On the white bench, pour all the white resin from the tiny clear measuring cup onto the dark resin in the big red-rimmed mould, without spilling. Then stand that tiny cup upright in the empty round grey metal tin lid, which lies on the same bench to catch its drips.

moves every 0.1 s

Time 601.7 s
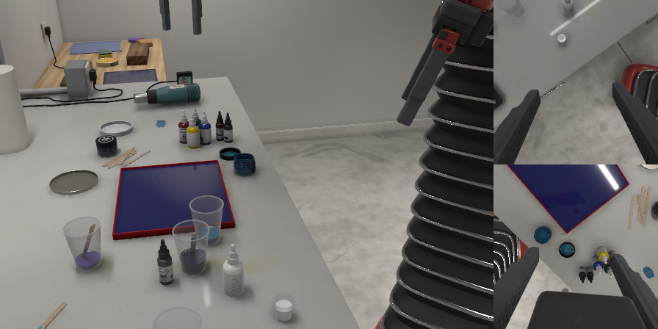C526 R463556530500600500417500556080e509493513 L553556402471595510533500594080e616508411

R502498500 L502499500
R502500500 L502500500
R502504500e499505499 L502504500e499505499
R502510500e499512499 L502510501e499512499
R502517500e499519499 L502518500e499519498
R502524500e499526499 L502525500e499526499
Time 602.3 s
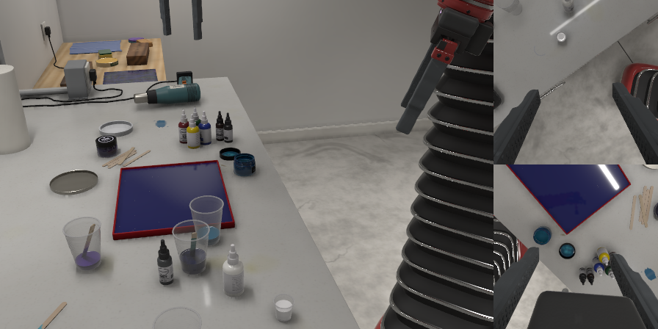C526 R464559530500600500417500556080e509496513 L553558402471595510533500594080e616511411

R502530500e500530499 L501531500e500530499
R502535501e500533499 L502535501e500533500
R502532501e500531499 L502532501e500531500
R502529500e500530499 L503530501e500530499
R502527500e499529499 L502528501e499529499
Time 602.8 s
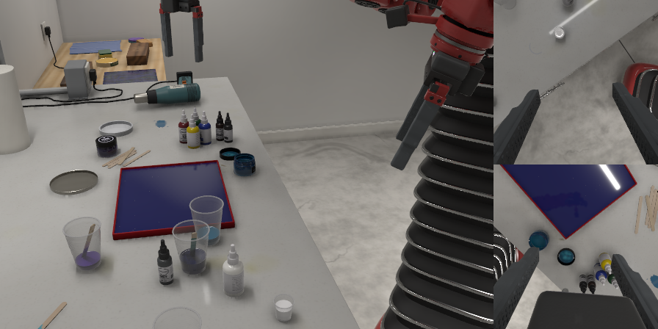C526 R464572530500600500417500556080e509508513 L553572402471595510533500594080e616523411

R502528500e499530499 L502528501e499530498
R502529500e499531499 L502529500e498531498
R501529500e499531499 L502529500e499531499
R501529500e499531499 L502530500e499531499
R502529500e499530499 L502530500e499531499
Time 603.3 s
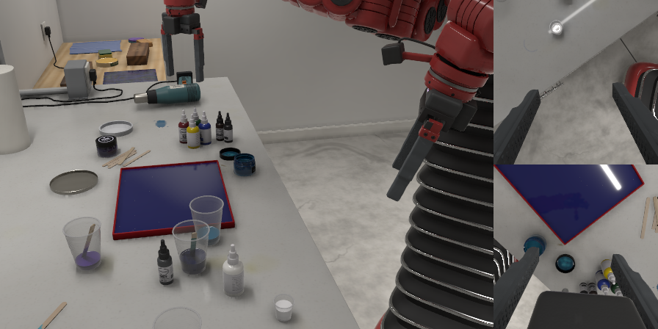C526 R463584530500600500417500556080e509520513 L553584402471595510533500594080e616535411

R502527501e500529499 L502528501e499529499
R502528501e500530499 L502529501e499530499
R502529501e499530499 L501529501e499530499
R502527500e499528499 L501527500e499528499
R501526500e499527499 L501526500e499527499
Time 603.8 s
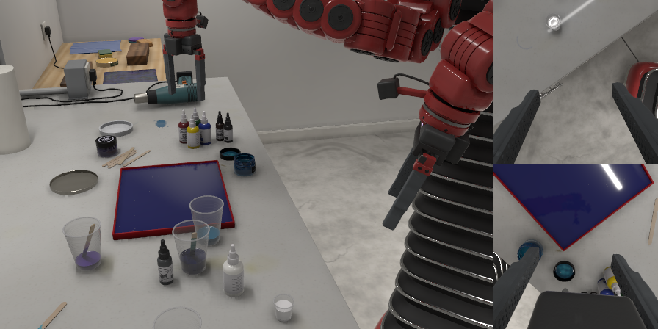C526 R464595530500600500417500556080e509531513 L553595402471595510533500594080e616546411

R501525500e499527499 L502526500e499527498
R502526500e499528499 L502527501e499528499
R502525500e500527499 L502526500e499528499
R502522500e499526499 L502522500e498526498
R502516500e499521499 L502516500e498521498
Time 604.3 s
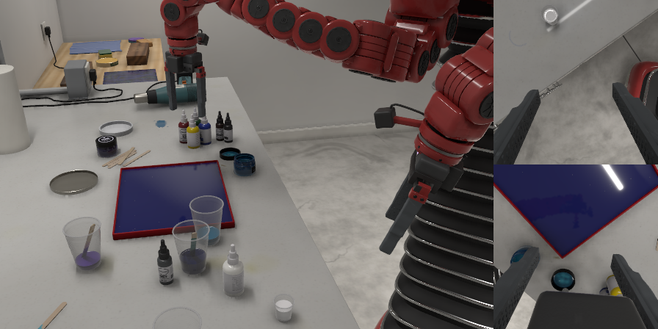C526 R464605530500600500417500556080e509541513 L553605402471595510533500594080e616556411

R501509501
L501504500
hold
L501500501
hold
R502499500
hold
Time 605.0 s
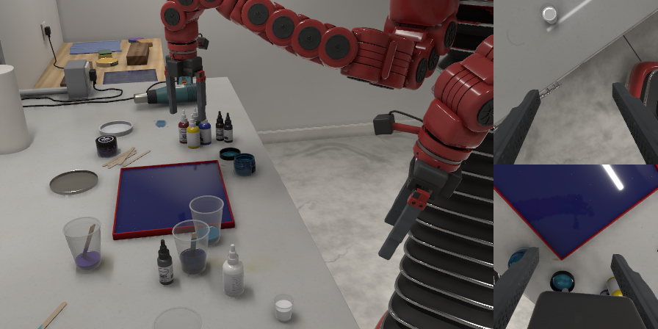C526 R463607530500600500417500556080e509544513 L553607402471595510533500594080e616560411

R501499499
R496499493501500503500
R489499484501500506500e502508486
R479498470503500511500e506513474 Le499499499
R471497457504500516496
R465496445505500520500e513522457 Le499500498
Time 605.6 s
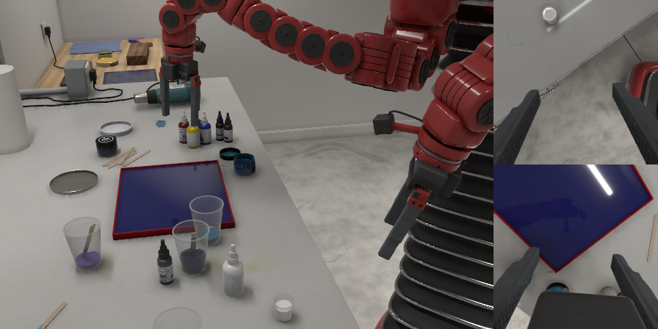C526 R458607523492600502418492556077e510547507 L553607402471595510533500594080e616559411

R463494438505499523497e516530454 Le500500499
R464493433505499525500
R467492429504499526497
R472490426503499526500
R478489425503499527497e524541459
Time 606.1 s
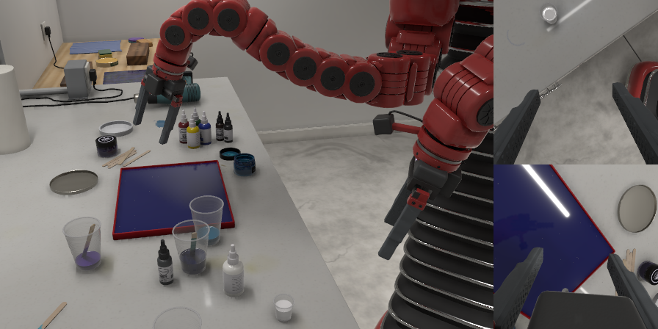C526 R445605498462592508424464554071e517558490 L553607402471595510533500594080e616559411

R486487423501499527500e522550470
R495487422500498526497e517557481
R508490422498497524500e513558489
R521494424496496521497e514552492
R533498429494496517500e518545494
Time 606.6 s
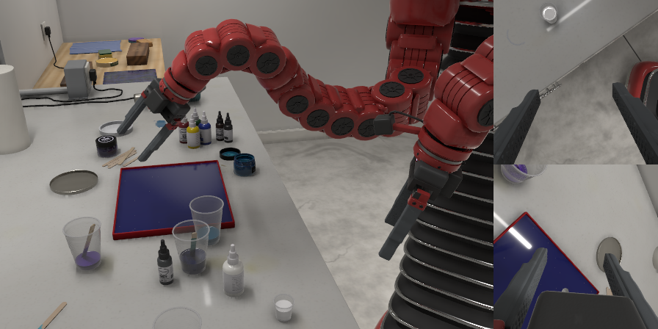C526 R443600469434575507439441553062e524577482 L553607402471595510533500594080e616559411

R543501434491495513500
R551503440489495510500
R557506446488494506496e520524503 Le499500499
R561509451487494503500e518517508 L501499501
R564512454486493500500e516510514 Le500500499
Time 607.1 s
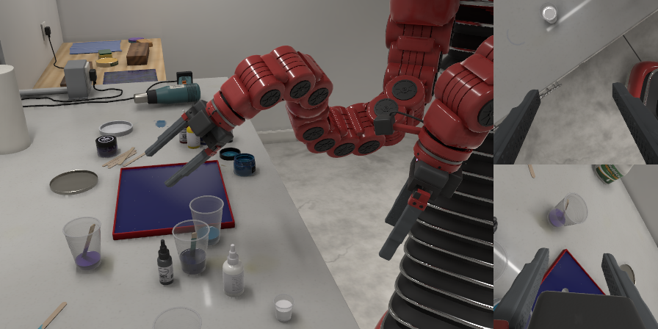C526 R462601446424565493444440558058e532589483 L553607402471595510533500594080e616559411

R567516457485493497500e512505518 Le500501498
R568521462484492494500e510504520 Le499500499
R569524463483491492500e508508518 Le500500499
R569528465483491491497e508514513
R568531467482490489500e508519516
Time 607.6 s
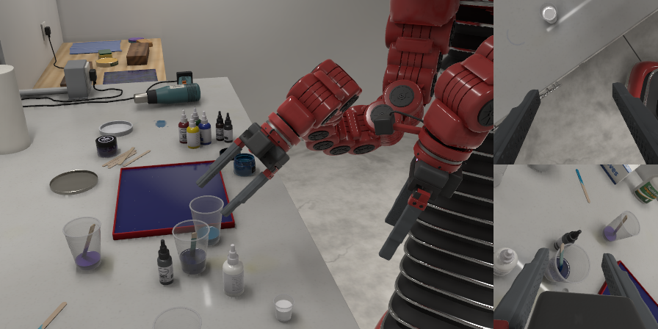C526 R484607432428564474437454562058e536592490 L553607402471595510533500594080e616559411

R568533468481489488500e507519518
R567537468480489486500e509526520
R564539470480489485500e511533519
R558537472481489486500
R550534476483490487500
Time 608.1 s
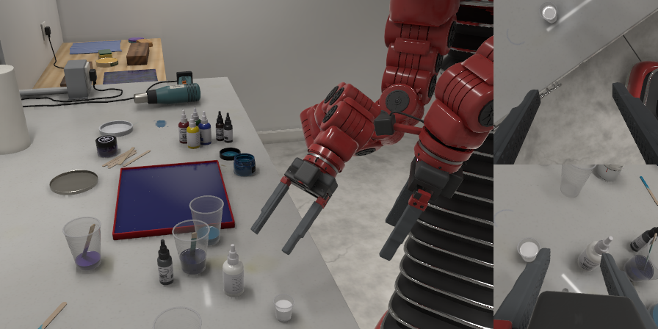C526 R512622418444564447422483561055e540602496 L553607402471595510533500594080e615560411

R539527482486491489500
R529521486489493491500
R518513492
hold
hold
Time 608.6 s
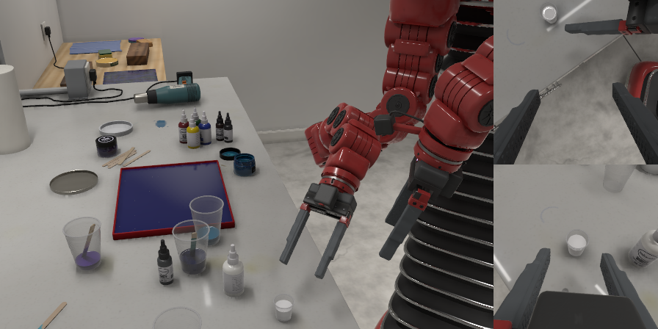C526 R522630413456562435417499556055e544611500 L553607402471595510533500594080e615560411

hold
hold
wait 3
R502498501
hold
hold
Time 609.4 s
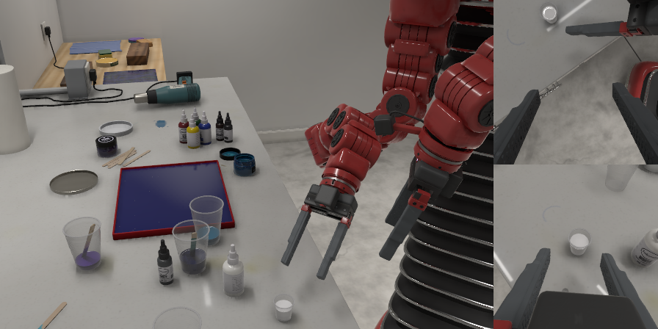C526 R523631413457562435417500555055e544611500 L553607402471595510533500594080e615560411

hold
R498502498499500500497
R494505493499500500496
R488511488
R484514483499500500497
R484516481
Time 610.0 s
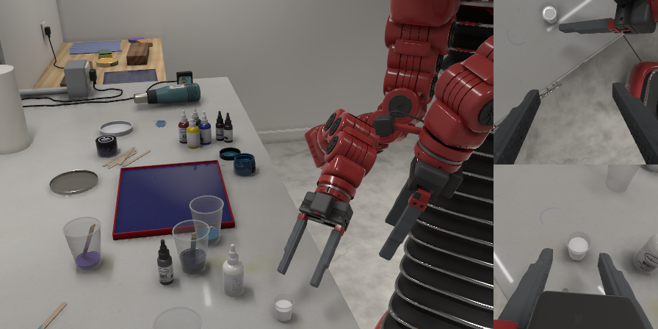C526 R520634409457562434416500555050e544612499 L553607402471595510533500594080e615560411

R485516481
R488514483
R489512486e505512485
R492509488e506513487
R495506491e505510489
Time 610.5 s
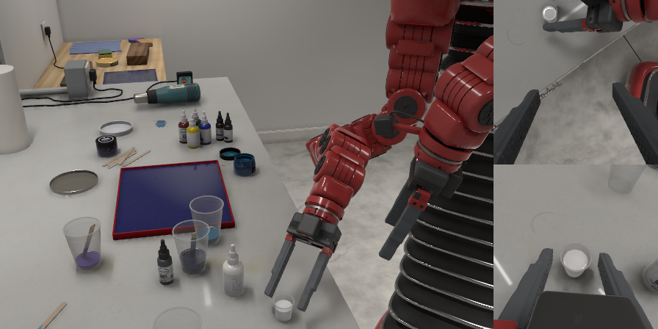C526 R515640403457562434416501555050e545616494 L553607402471595510533500594080e615560411

R497504495
R499502498
hold
R501499500500500500497
R501498500500500500497
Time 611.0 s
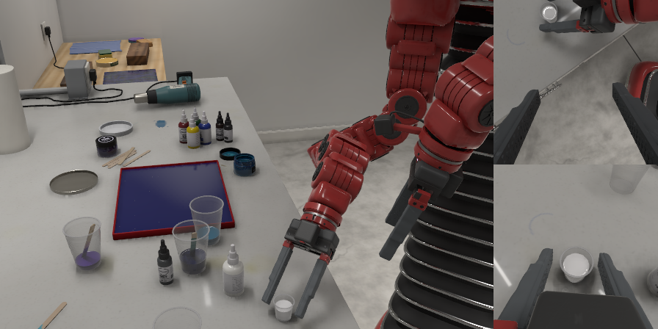C526 R514641401457561434416500555050e546617493 L553607402471595510533500594080e615560411

hold
R501498501500500500497
hold
R500499501500500500497
hold
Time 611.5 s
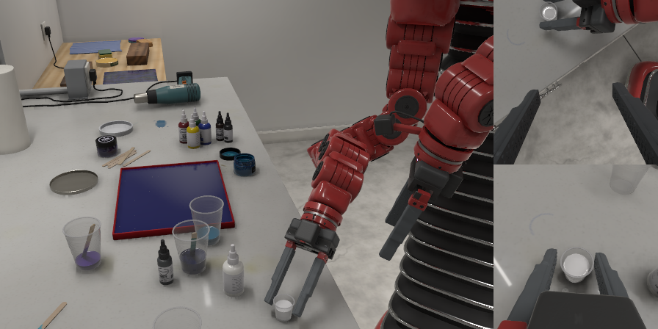C526 R514641401457561434416501555041e546617493 L553607402471595510533500594080e615560411

R501499501500500500497
hold
R501498501500500500497
hold
R500499500500500500497
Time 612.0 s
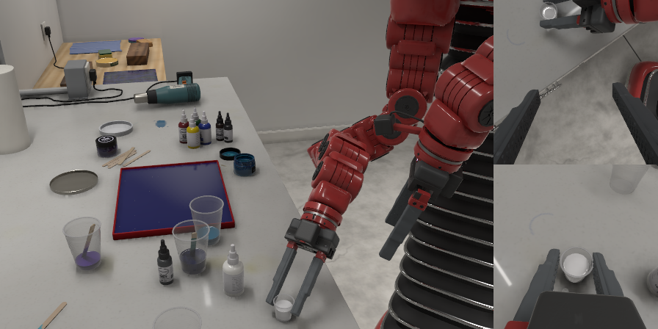C526 R514641401457562434416501555035e546617493 L553607402471595510533500594080e615560411

hold
R501499501500500501497
R501499501
R501499501500500500497
R501499501500500500497
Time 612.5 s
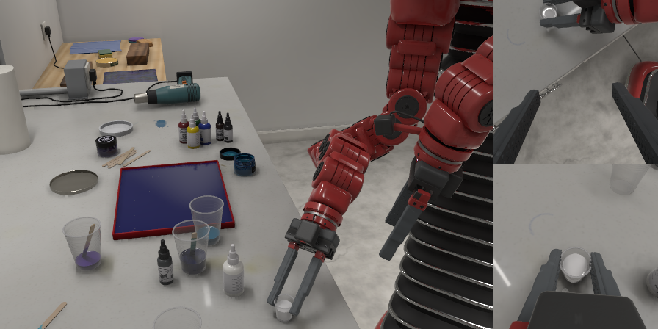C526 R514641401457561434416500555031e546617493 L553607402471595510533500594080e615560411

R501499501500500500497
R501499501500500500497
R500499500500500500497
R500499500500500500497
R500499500500500500497
R501499501500500500497
R501499501500500500497
R501499501500500500497
R501498501500500500497
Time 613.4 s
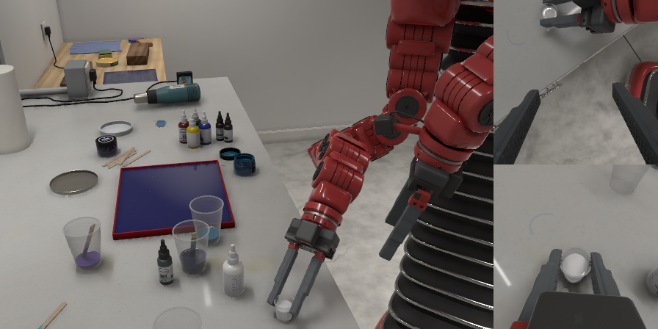C526 R514641401457561434416500555030e546617493 L553607402471595510533500594080e615560411

R500492501500500500497
R500484501500500500497
R499472502499500500497
R498463504499501500497
R495452508500501500497
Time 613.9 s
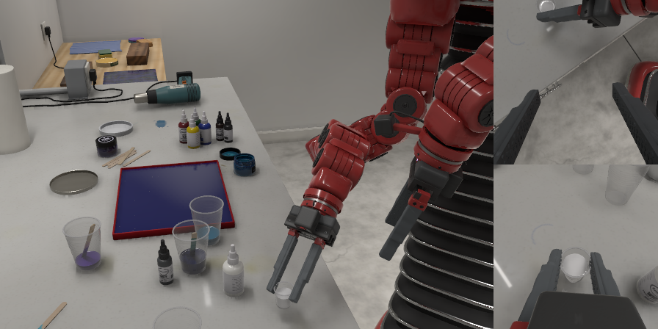C526 R514633402457561434417501555030e544614492 L553607402471595510533500594080e615560411

R491445513500502500497
R484438521500504500497
R477438531501507500497e476457507
R468442540501511500497e473448520
R462449548501514500497e473448529
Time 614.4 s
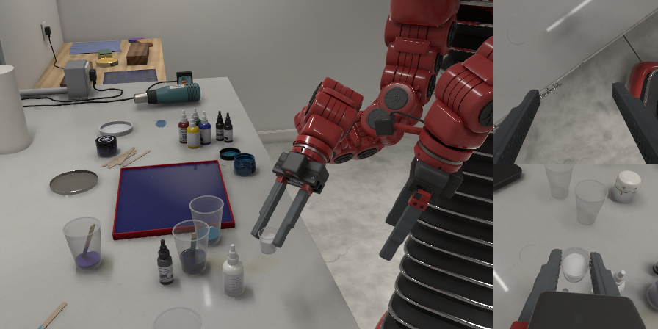C526 R506611411452561438421500561030e537600493 L553607401471595510533500594080e615560411

R457459555500517500497
R453468560500519500497
R450475562500520500497
R448484564501521500497
R447491564500522500497
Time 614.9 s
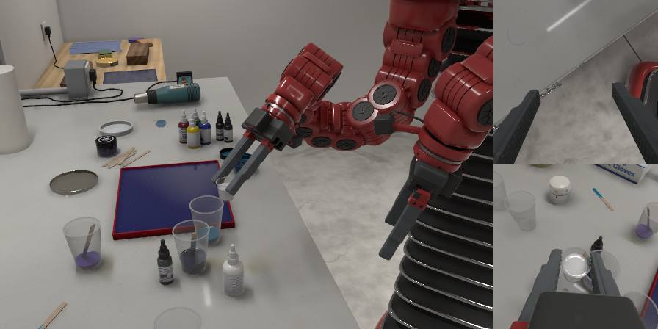C526 R487601434438561451439500579030e528588505 L553607402471595510533500594080e615560410

R447496564500523500497
R447503564500523500497
R447508564500523500500
R448514562500523500500
R449519561500523501500
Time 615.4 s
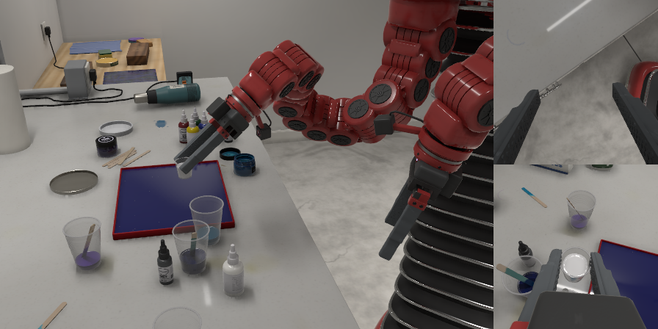C526 R466604457427562472465501594030e526588516 L553607402471595510533500594080e615560410

R451526558500522501500
R454533556501522501500
R458541550501520501500
R463544544501518501500
R473547534501514501500
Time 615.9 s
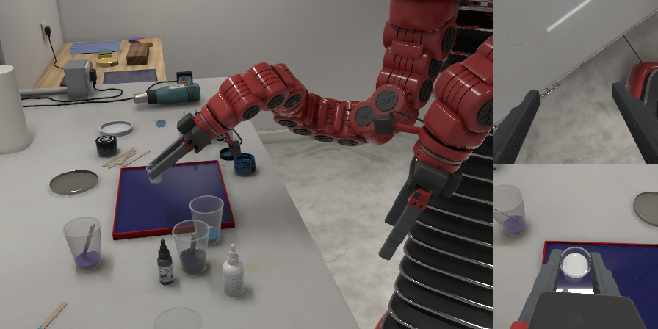C526 R448618476422563492491501600030e526596519 L553607402471595510533500594080e615560410

R480544526500510501500
R489537516500506501500
R494529510500503501497
R499518504500501501497
R500508502500500501497
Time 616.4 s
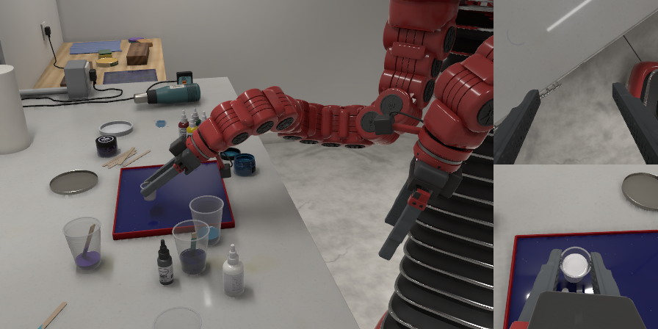C526 R444631482421562498498500600030e528604519 L553607402471595510533500594080e615560410

R501503501500500500497
R501500500500500500497e500519487
R501499500500500500497e499519487
Re500515489
R501496500500500500497
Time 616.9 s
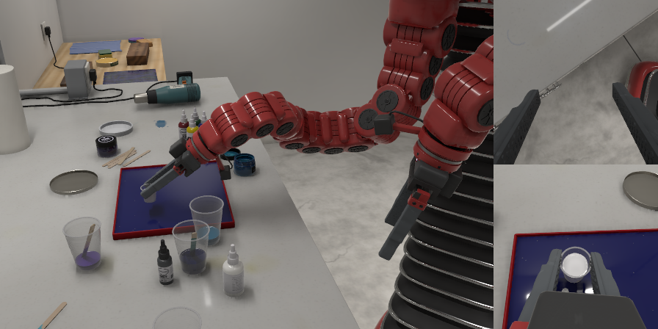C526 R444631482421562498498500600030e528609517 L553607402471595510533500594080e616560411

R501498501500500500497
R501498501500500500497
R501499500500500500497
R501499500500500500497
hold
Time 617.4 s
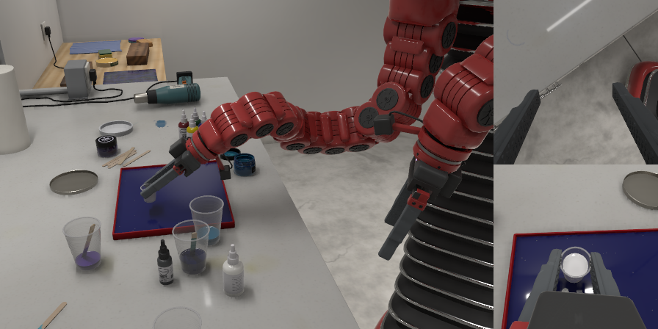C526 R444632482422562498498500600030e528609517 L553607402471595510533500594080e616559411

hold
R502498500500500500497
R501498500500500500497
R501498500499501499497
R501498500498503496500
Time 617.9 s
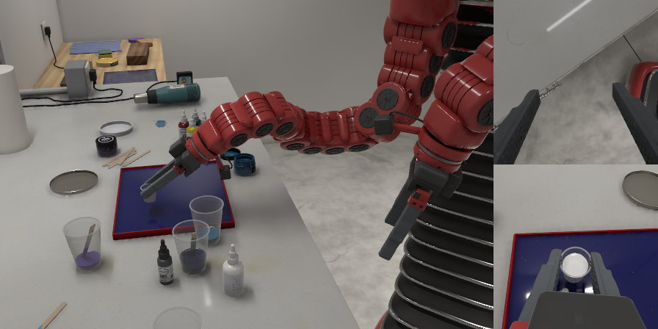C526 R444631482422562498498500600030e528609517 L553607402471595510533500594080e616559411

R502498500497506492500
R502497500495509488500
R502497500494512484500
R502497499492513482500
R502497497491514480500
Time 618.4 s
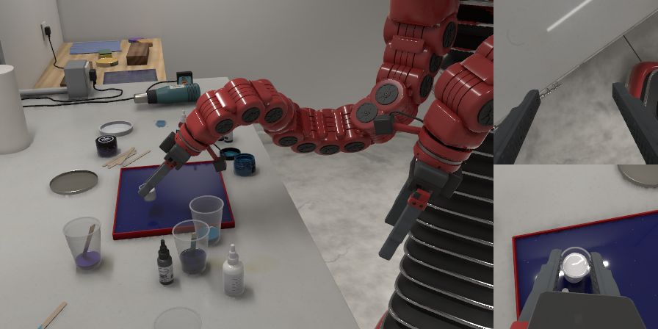C526 R444631482434575503512507599030e523603509 L553607402471595510533500594080e616559411

R503498497490515480500
R503497497489515480500e484461467
R503497498488515481500
R503498499488515481500e489454466
R503499498487515482500
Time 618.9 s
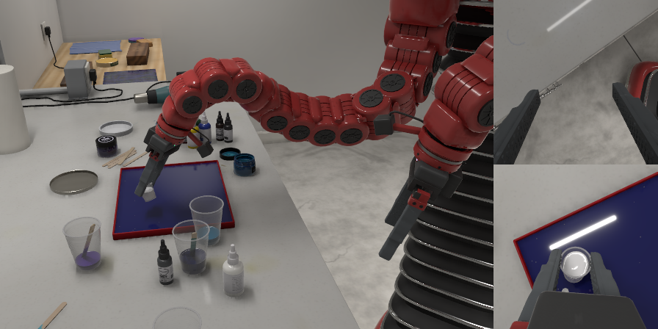C526 R443631481457590500534516593030e516589498 L553607402471595510533500594080e616559411

R503499498487514483500e487454474
R504500497486513484500
R503499497486513485500
R501499498486513486500
R501499499486513487500
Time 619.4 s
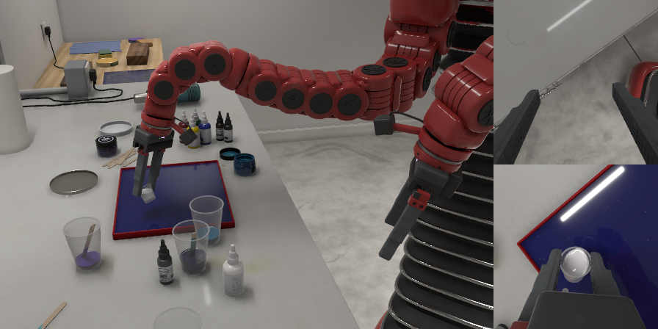C526 R444632480476597489555522581030e510573492 L553607402471595510533500594080e616559411

R501499499485512488500 L501499501
R501499500485512488500
R500498500484512489500e478478527
R500499501484512489500e478488532 Le499499499
R499499501483513490500e481497534
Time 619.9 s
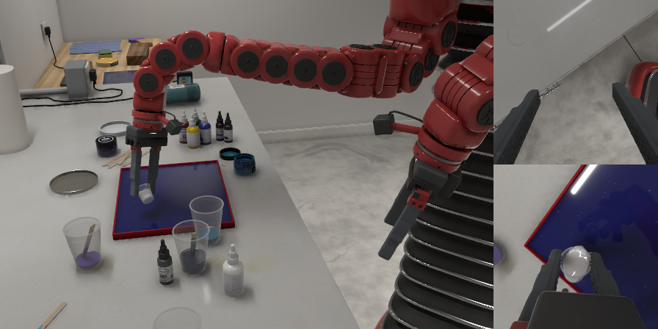C526 R443632479488596473570527566030e502562500 L553607402471595510533500594080e616559411

R500501501482513490500e482503535
R500500501482513490500e485507535 L502499500
R500498500482513491500e488511534
R500500502482513492500
R500501502481513493500e495512530
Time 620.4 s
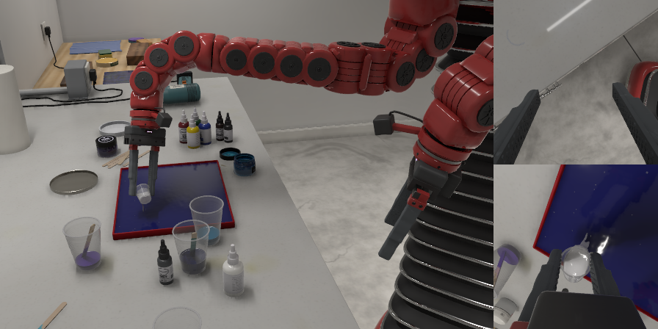C526 R442633479494588454584530546030e496564512 L553607402471595510533500594080e616559411

R500500501481513493497e497515528
R500500502480513494497
R500499502480513494497
R500498502479514495497
R500497503478514495497e505511524
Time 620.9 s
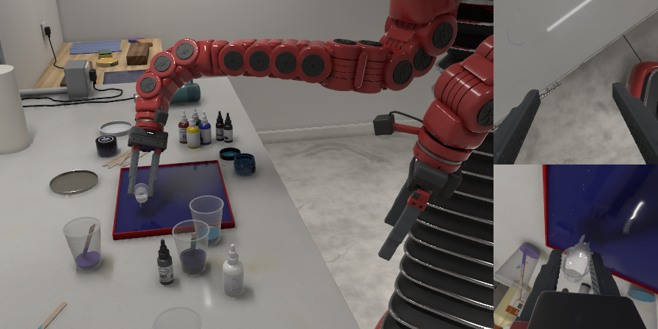C526 R442634480491574433592531522030e496568523 L553607402471595510533500594080e616559411

R501497502477515496497e510521521
R499496503477515497497
R500497503478514498497
R500497503479513499497
R500497503482512499497
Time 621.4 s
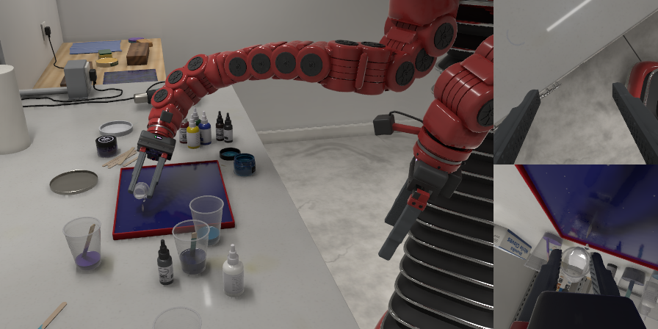C526 R441633481479552417595530495030e500574531 L553607402471595510533500594080e616559411

R501497502486509500497
R501497502490507500500
hold
hold
hold
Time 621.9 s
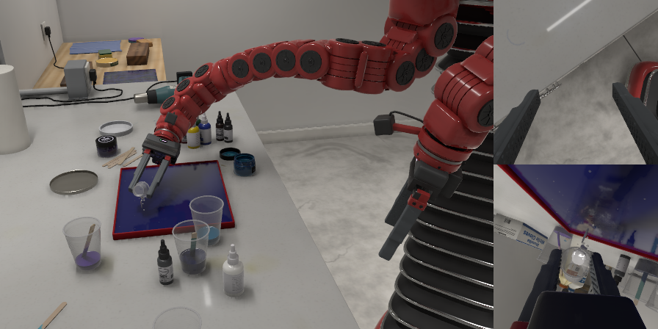C526 R441633481473543414595529485030e502576535 L553607402471595510533500594080e616559411

hold
hold
R502498500
hold
hold
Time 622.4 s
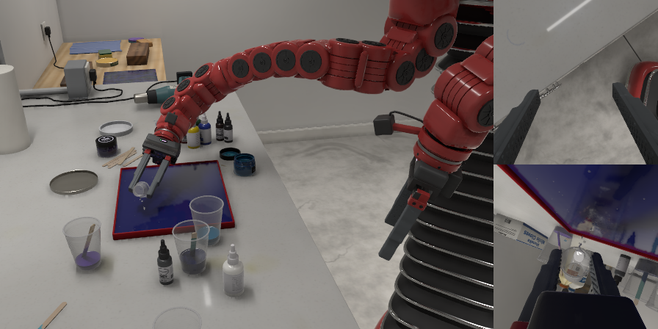C526 R441633481473543414595529484030e502576535 L553607402471595510533500594080e616559411

hold
hold
hold
hold
hold
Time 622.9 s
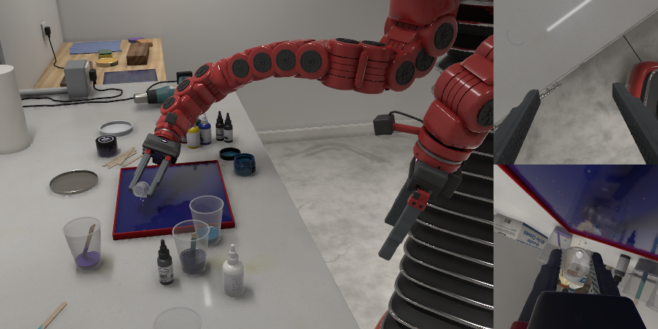C526 R441633481473543414595529484030e502576535 L553607402471595510533500594080e616559411

hold
hold
hold
hold
hold
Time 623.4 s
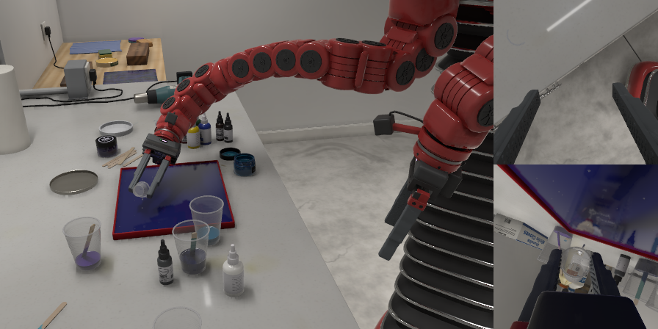C526 R441633481473543414595529484030e502576535 L553607402471595510533500594080e616559411

hold
hold
hold
hold
hold
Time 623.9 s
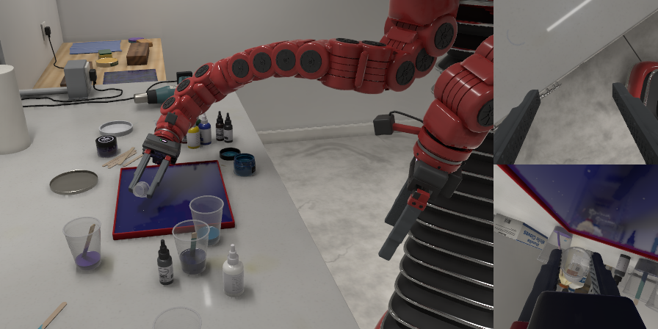C526 R441633481473543414595529484030e502576535 L553607402471595510533500594080e616559411

R502498500
R502498499
hold
hold
R502498500
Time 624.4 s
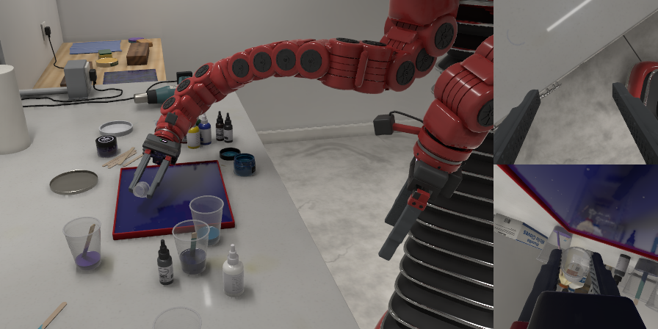C526 R441633481473543414595529484030e502576535 L553607402471595510533500594080e616559411

hold
hold
hold
hold
hold
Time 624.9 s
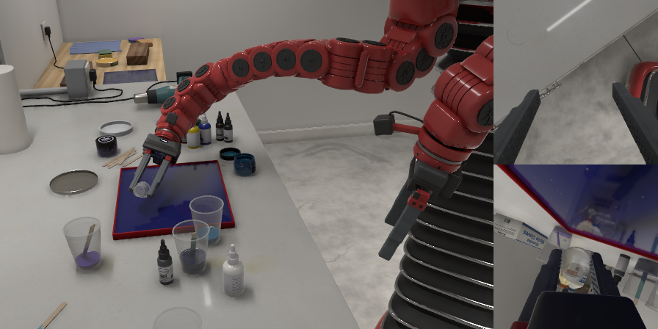C526 R441633481473543414595529484030e502576535 L553607402471595510533500594080e616559411

hold
hold
hold
R501498500503497500500
R502498499507495500500
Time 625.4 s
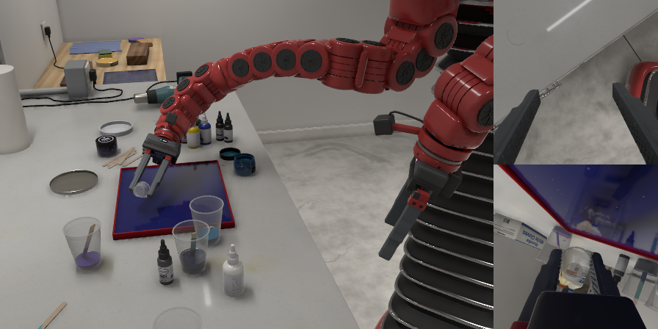C526 R441633481474544414595529486030e502576534 L553607402471595510533500594080e616559411

R502499499513492500500
R502500499517490501500e492493484
R502500498521488501500
R502500498523488502500
R503500497524488503500
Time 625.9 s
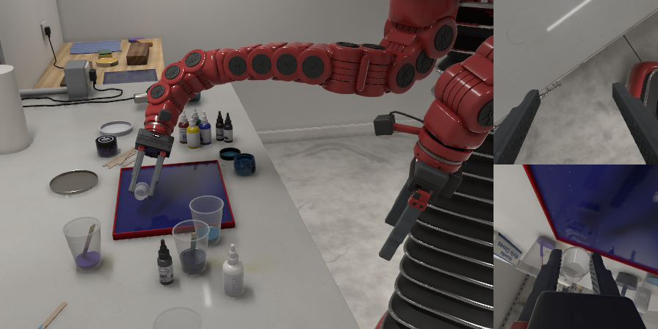C526 R441633480485564424595531507030e499573529 L553607402471595510533500594080e616560411

R503500498524489504500
R503499498524489505500
R503498499524489505500e499502470 Le499499499
R502496499523489506497
R501495499523489506497
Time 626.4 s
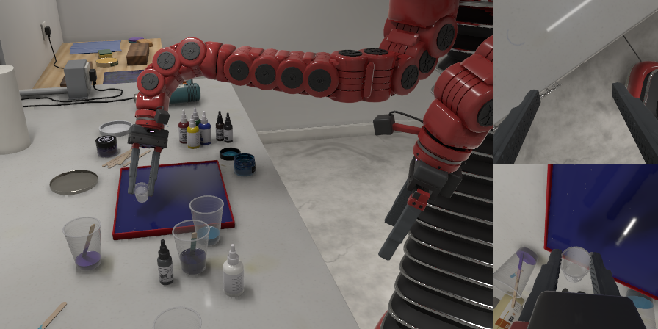C526 R442633480490583446590531531030e499571517 L553607402471595510533500594080e616560411

R502496498523489507497
R499494499523489508500e501492466
R499493499523489509497e505486461
R498493500523489509497e506480458
R497493501523489510497e508485460
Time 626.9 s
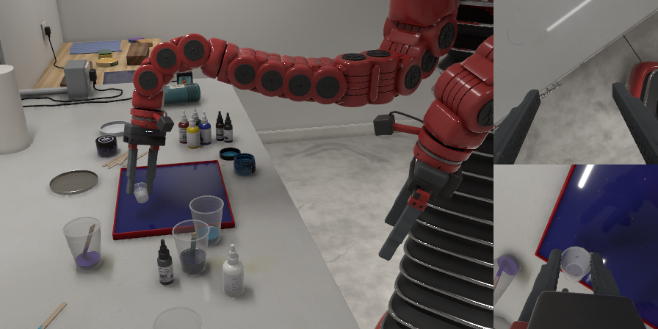C526 R441632479486595471581528552030e500569505 L553607402471595510533500594080e616559411

R495492501522489511497e508496464 Le499501499
R492493503522489511497
R490493504521489512497
R487492504521490513497
R486493505521489513497
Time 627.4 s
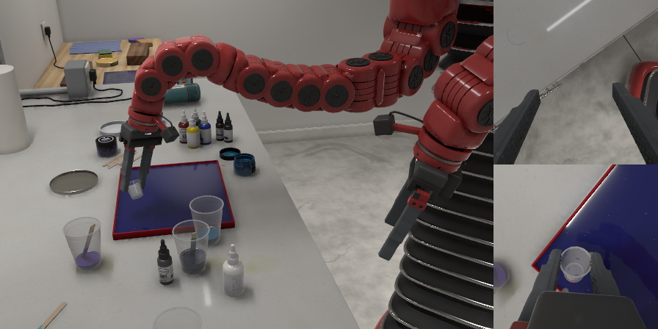C526 R437629480473596496568522570030e503570493 L553607402471595510533500594080e616560411

R484494507520489514497
R481494509520488515497
R478494512519489515497
R474495513519488516497
R470495517518488517497
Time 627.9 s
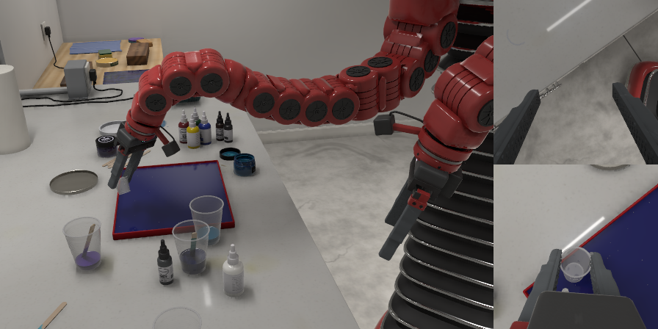C526 R428628484455588514552513584030e506577487 L553607402471595510533500594080e616560411

R467495520517487517497
R463495525516486517497
R460497530515486517497
R454498538514485518497
R451500545512484517497
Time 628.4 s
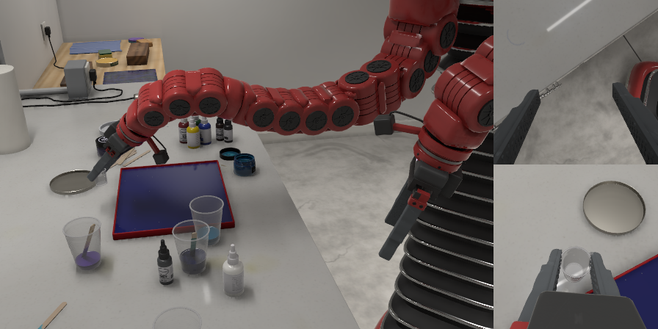C526 R413627494434573521534504594030e506586490 L553607402471595510533500594080e616560411

R450501552509483515497
R453503555506483512497
R460506554504484509497
R468507549501486506497
R480510539500488503497
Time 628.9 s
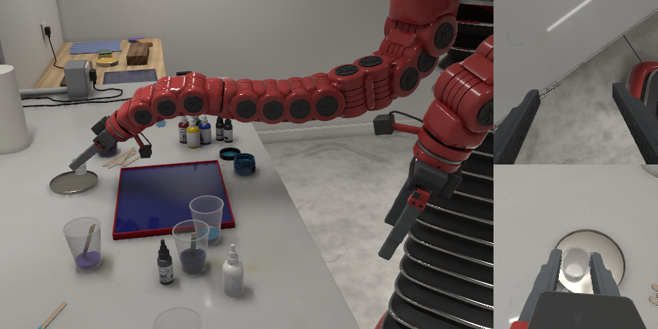C526 R396630513423563511513499599030e500587506 L553607402471595510533500594080e616560411

R488509528499491502497
R495507517499494501497
hold
hold
hold
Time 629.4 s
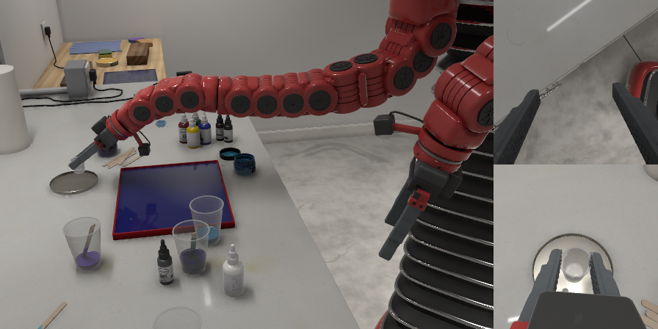C526 R393633519422562505507500600030e497588515 L553607402471595510533500594080e616560411

hold
hold
hold
hold
hold
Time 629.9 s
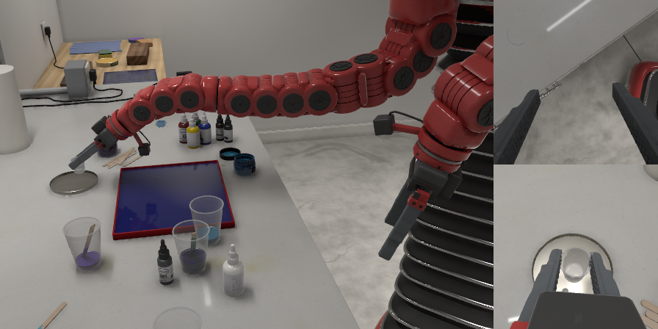C526 R393633519422562505507500600030e497588515 L553607402471595510533500594080e616560411

hold
hold
R502498501
hold
hold
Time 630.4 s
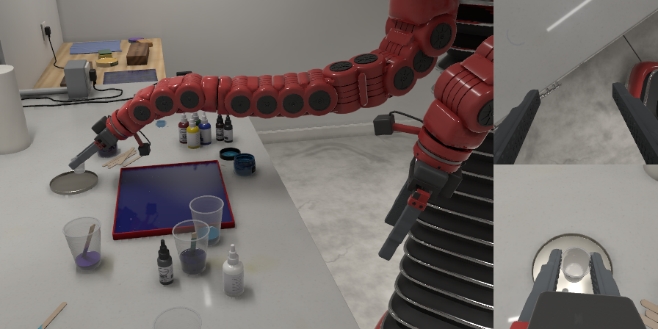C526 R393633519422562505507500600030e497588515 L553607402471595510533500594080e616560411

hold
hold
hold
hold
hold
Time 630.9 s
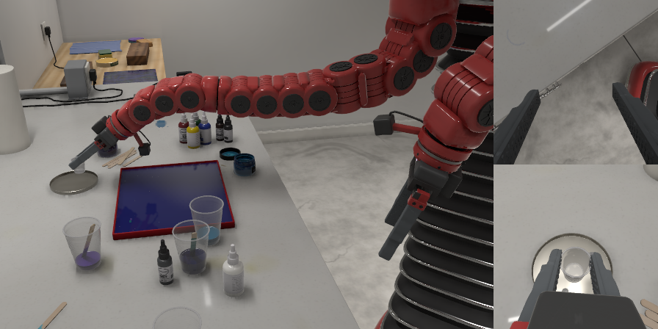C526 R393633519422562505507500600030e497588515 L553607402471595510533500594080e616560411

hold
R502502500
R502507501
R502512501
R502514502
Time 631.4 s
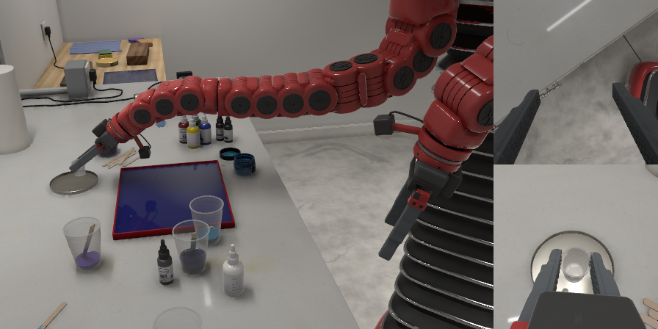C526 R393635519421562505507500600030e497589515 L553607402471595510533500594080e616560411

R502514502501501500500e498502498
R502513502e497501498
R502509502e498502499
R502506501e498499499
R503503501e499498499
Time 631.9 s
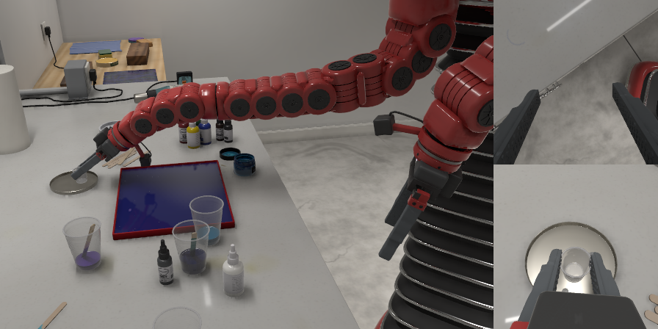C526 R393640519422562506508500600030e497590515 L553607402471595510533500594080e616560411

hold
hold
hold
hold
hold
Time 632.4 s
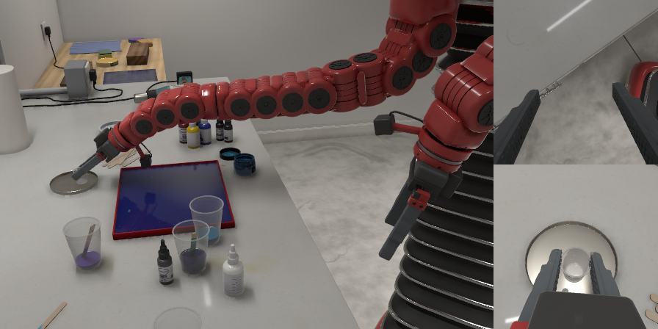C526 R393640519421561506507500600030e497590515 L553607402471595510533500594080e616560411

hold
R502499500500500500519
hold
hold
hold
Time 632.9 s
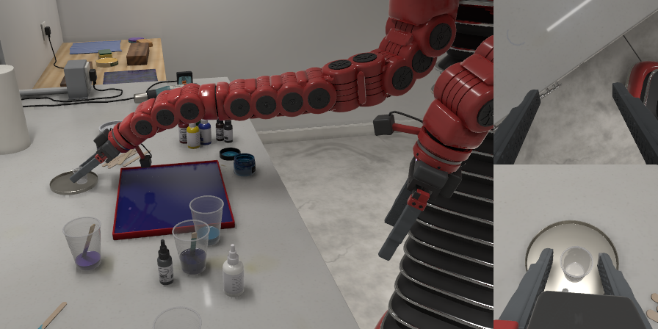C526 R393641519421562506507500600049e497590515 L553607402471595510533500594080e616560411

hold
R505495501499500500500
R509491501499500500508e507508498
R514483501e514514499
R519474500500500500515
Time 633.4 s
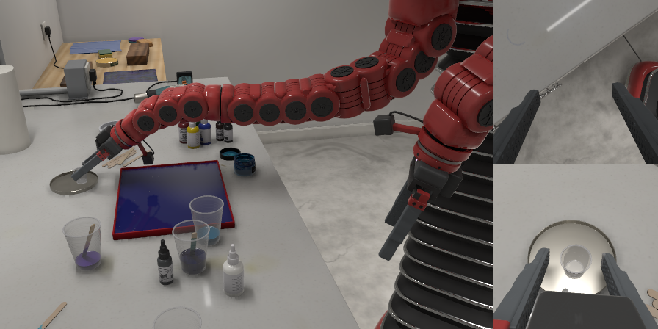C526 R396638519422562506507501600064e499593515 L553607402471595510533500594080e616560411

R523465499
R525456498501500501509
R525455498
R523454498
R519461498
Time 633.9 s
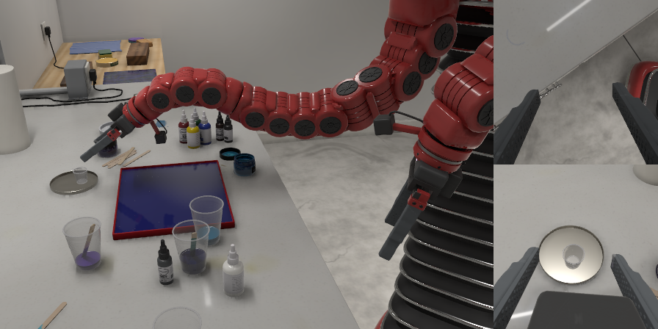C526 R405623519421561506507500600080e506597518 L553607402471595510533500594080e615560411

R514467499
R509479500
hold
hold
R502497501
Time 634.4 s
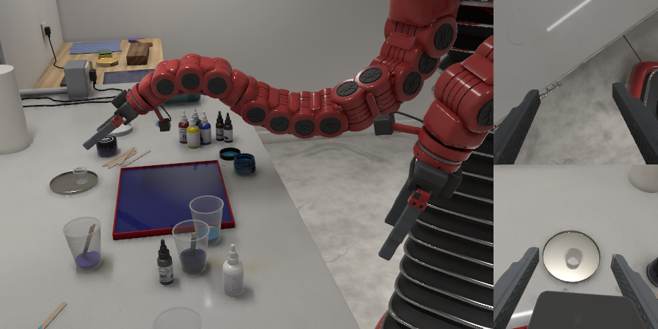C526 R407616518421561506507500600080e507594519 L553607402471595510533500594080e615560411

hold
hold
hold
hold
hold
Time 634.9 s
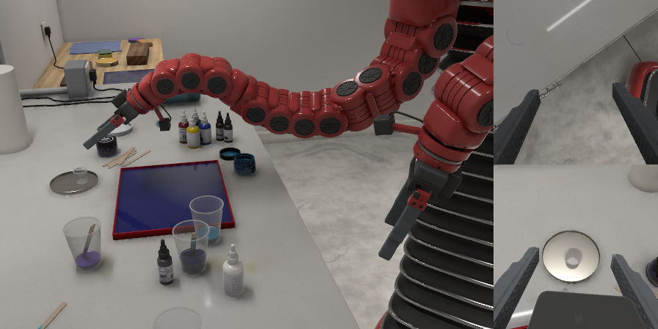C526 R407616518421561506507500600080e507594519 L553607402471595510533500594080e615560411

hold
hold
hold
hold
hold
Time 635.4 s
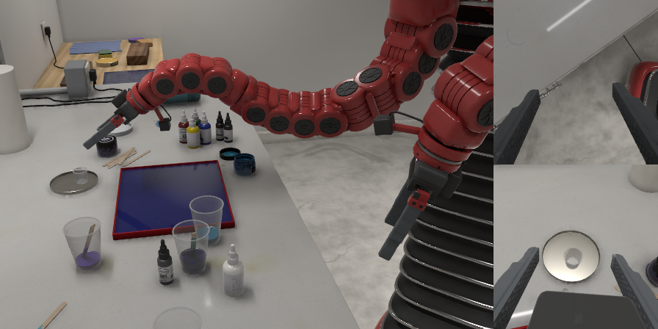C526 R407616518421561506508500600080e507594519 L553607402471595510533500594080e615560411

hold
hold
hold
hold
hold
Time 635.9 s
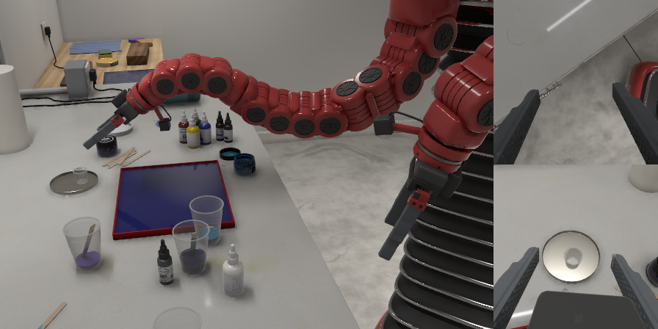C526 R407616518421561506508500600080e507594519 L553607402471595510533500594080e615560411

hold
hold
hold
hold
hold
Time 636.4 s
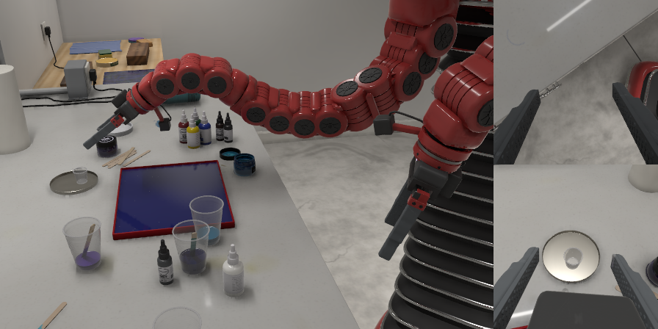C526 R407616518421561506507500600080e507594519 L553607402471595510533500594080e615560411

hold
hold
hold
hold
hold
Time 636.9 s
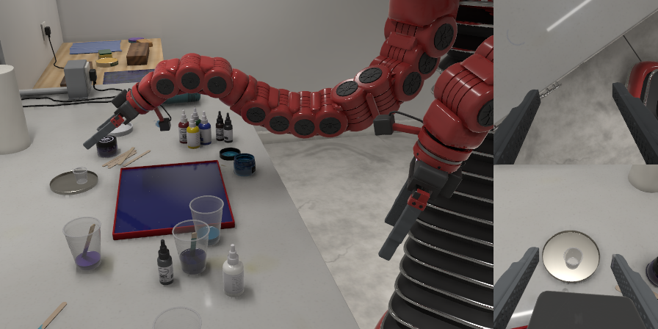C526 R407616518421561506508500600080e507594519 L553607402471595510533500594080e615560411

hold
hold
hold
hold
hold
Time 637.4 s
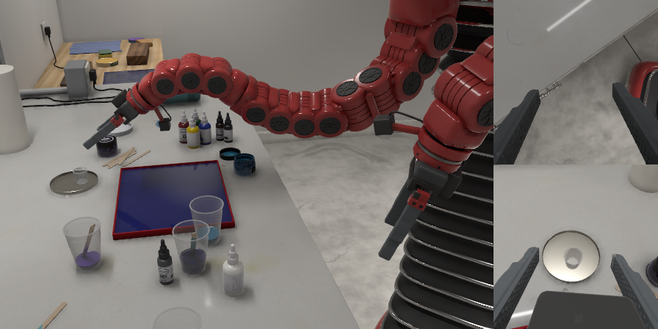C526 R407616518421561506508500600080e507594519 L553607402471595510533500594080e615560411

hold
hold
hold
hold
hold
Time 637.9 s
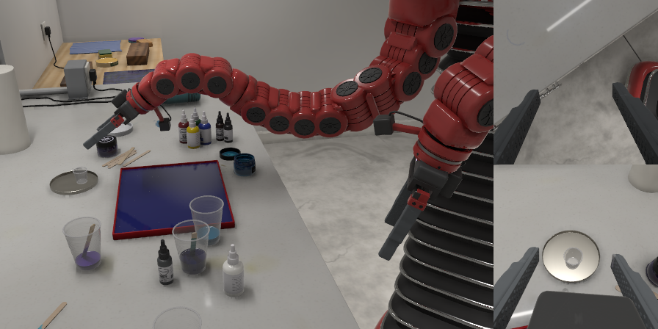C526 R407616518421561506508500600080e507594519 L553607402471595510533500594080e615560411

hold
hold
hold
hold
hold
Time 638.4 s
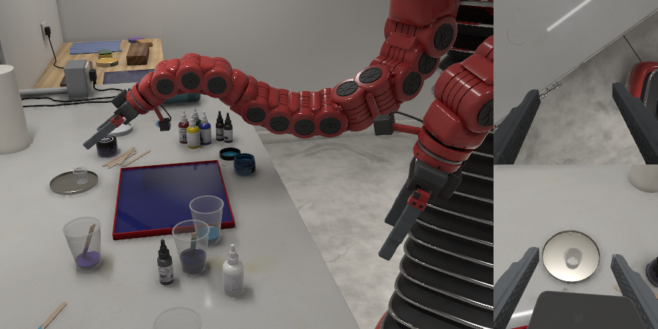C526 R407616518421561506508500600080e507594519 L553607402471595510533500594080e615560411

hold
hold
hold
hold
hold
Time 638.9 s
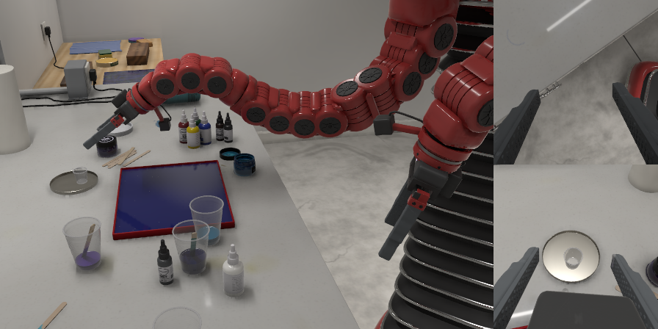C526 R407616518421561506508500600080e507594519 L553607402471595510533500594080e615560411

done
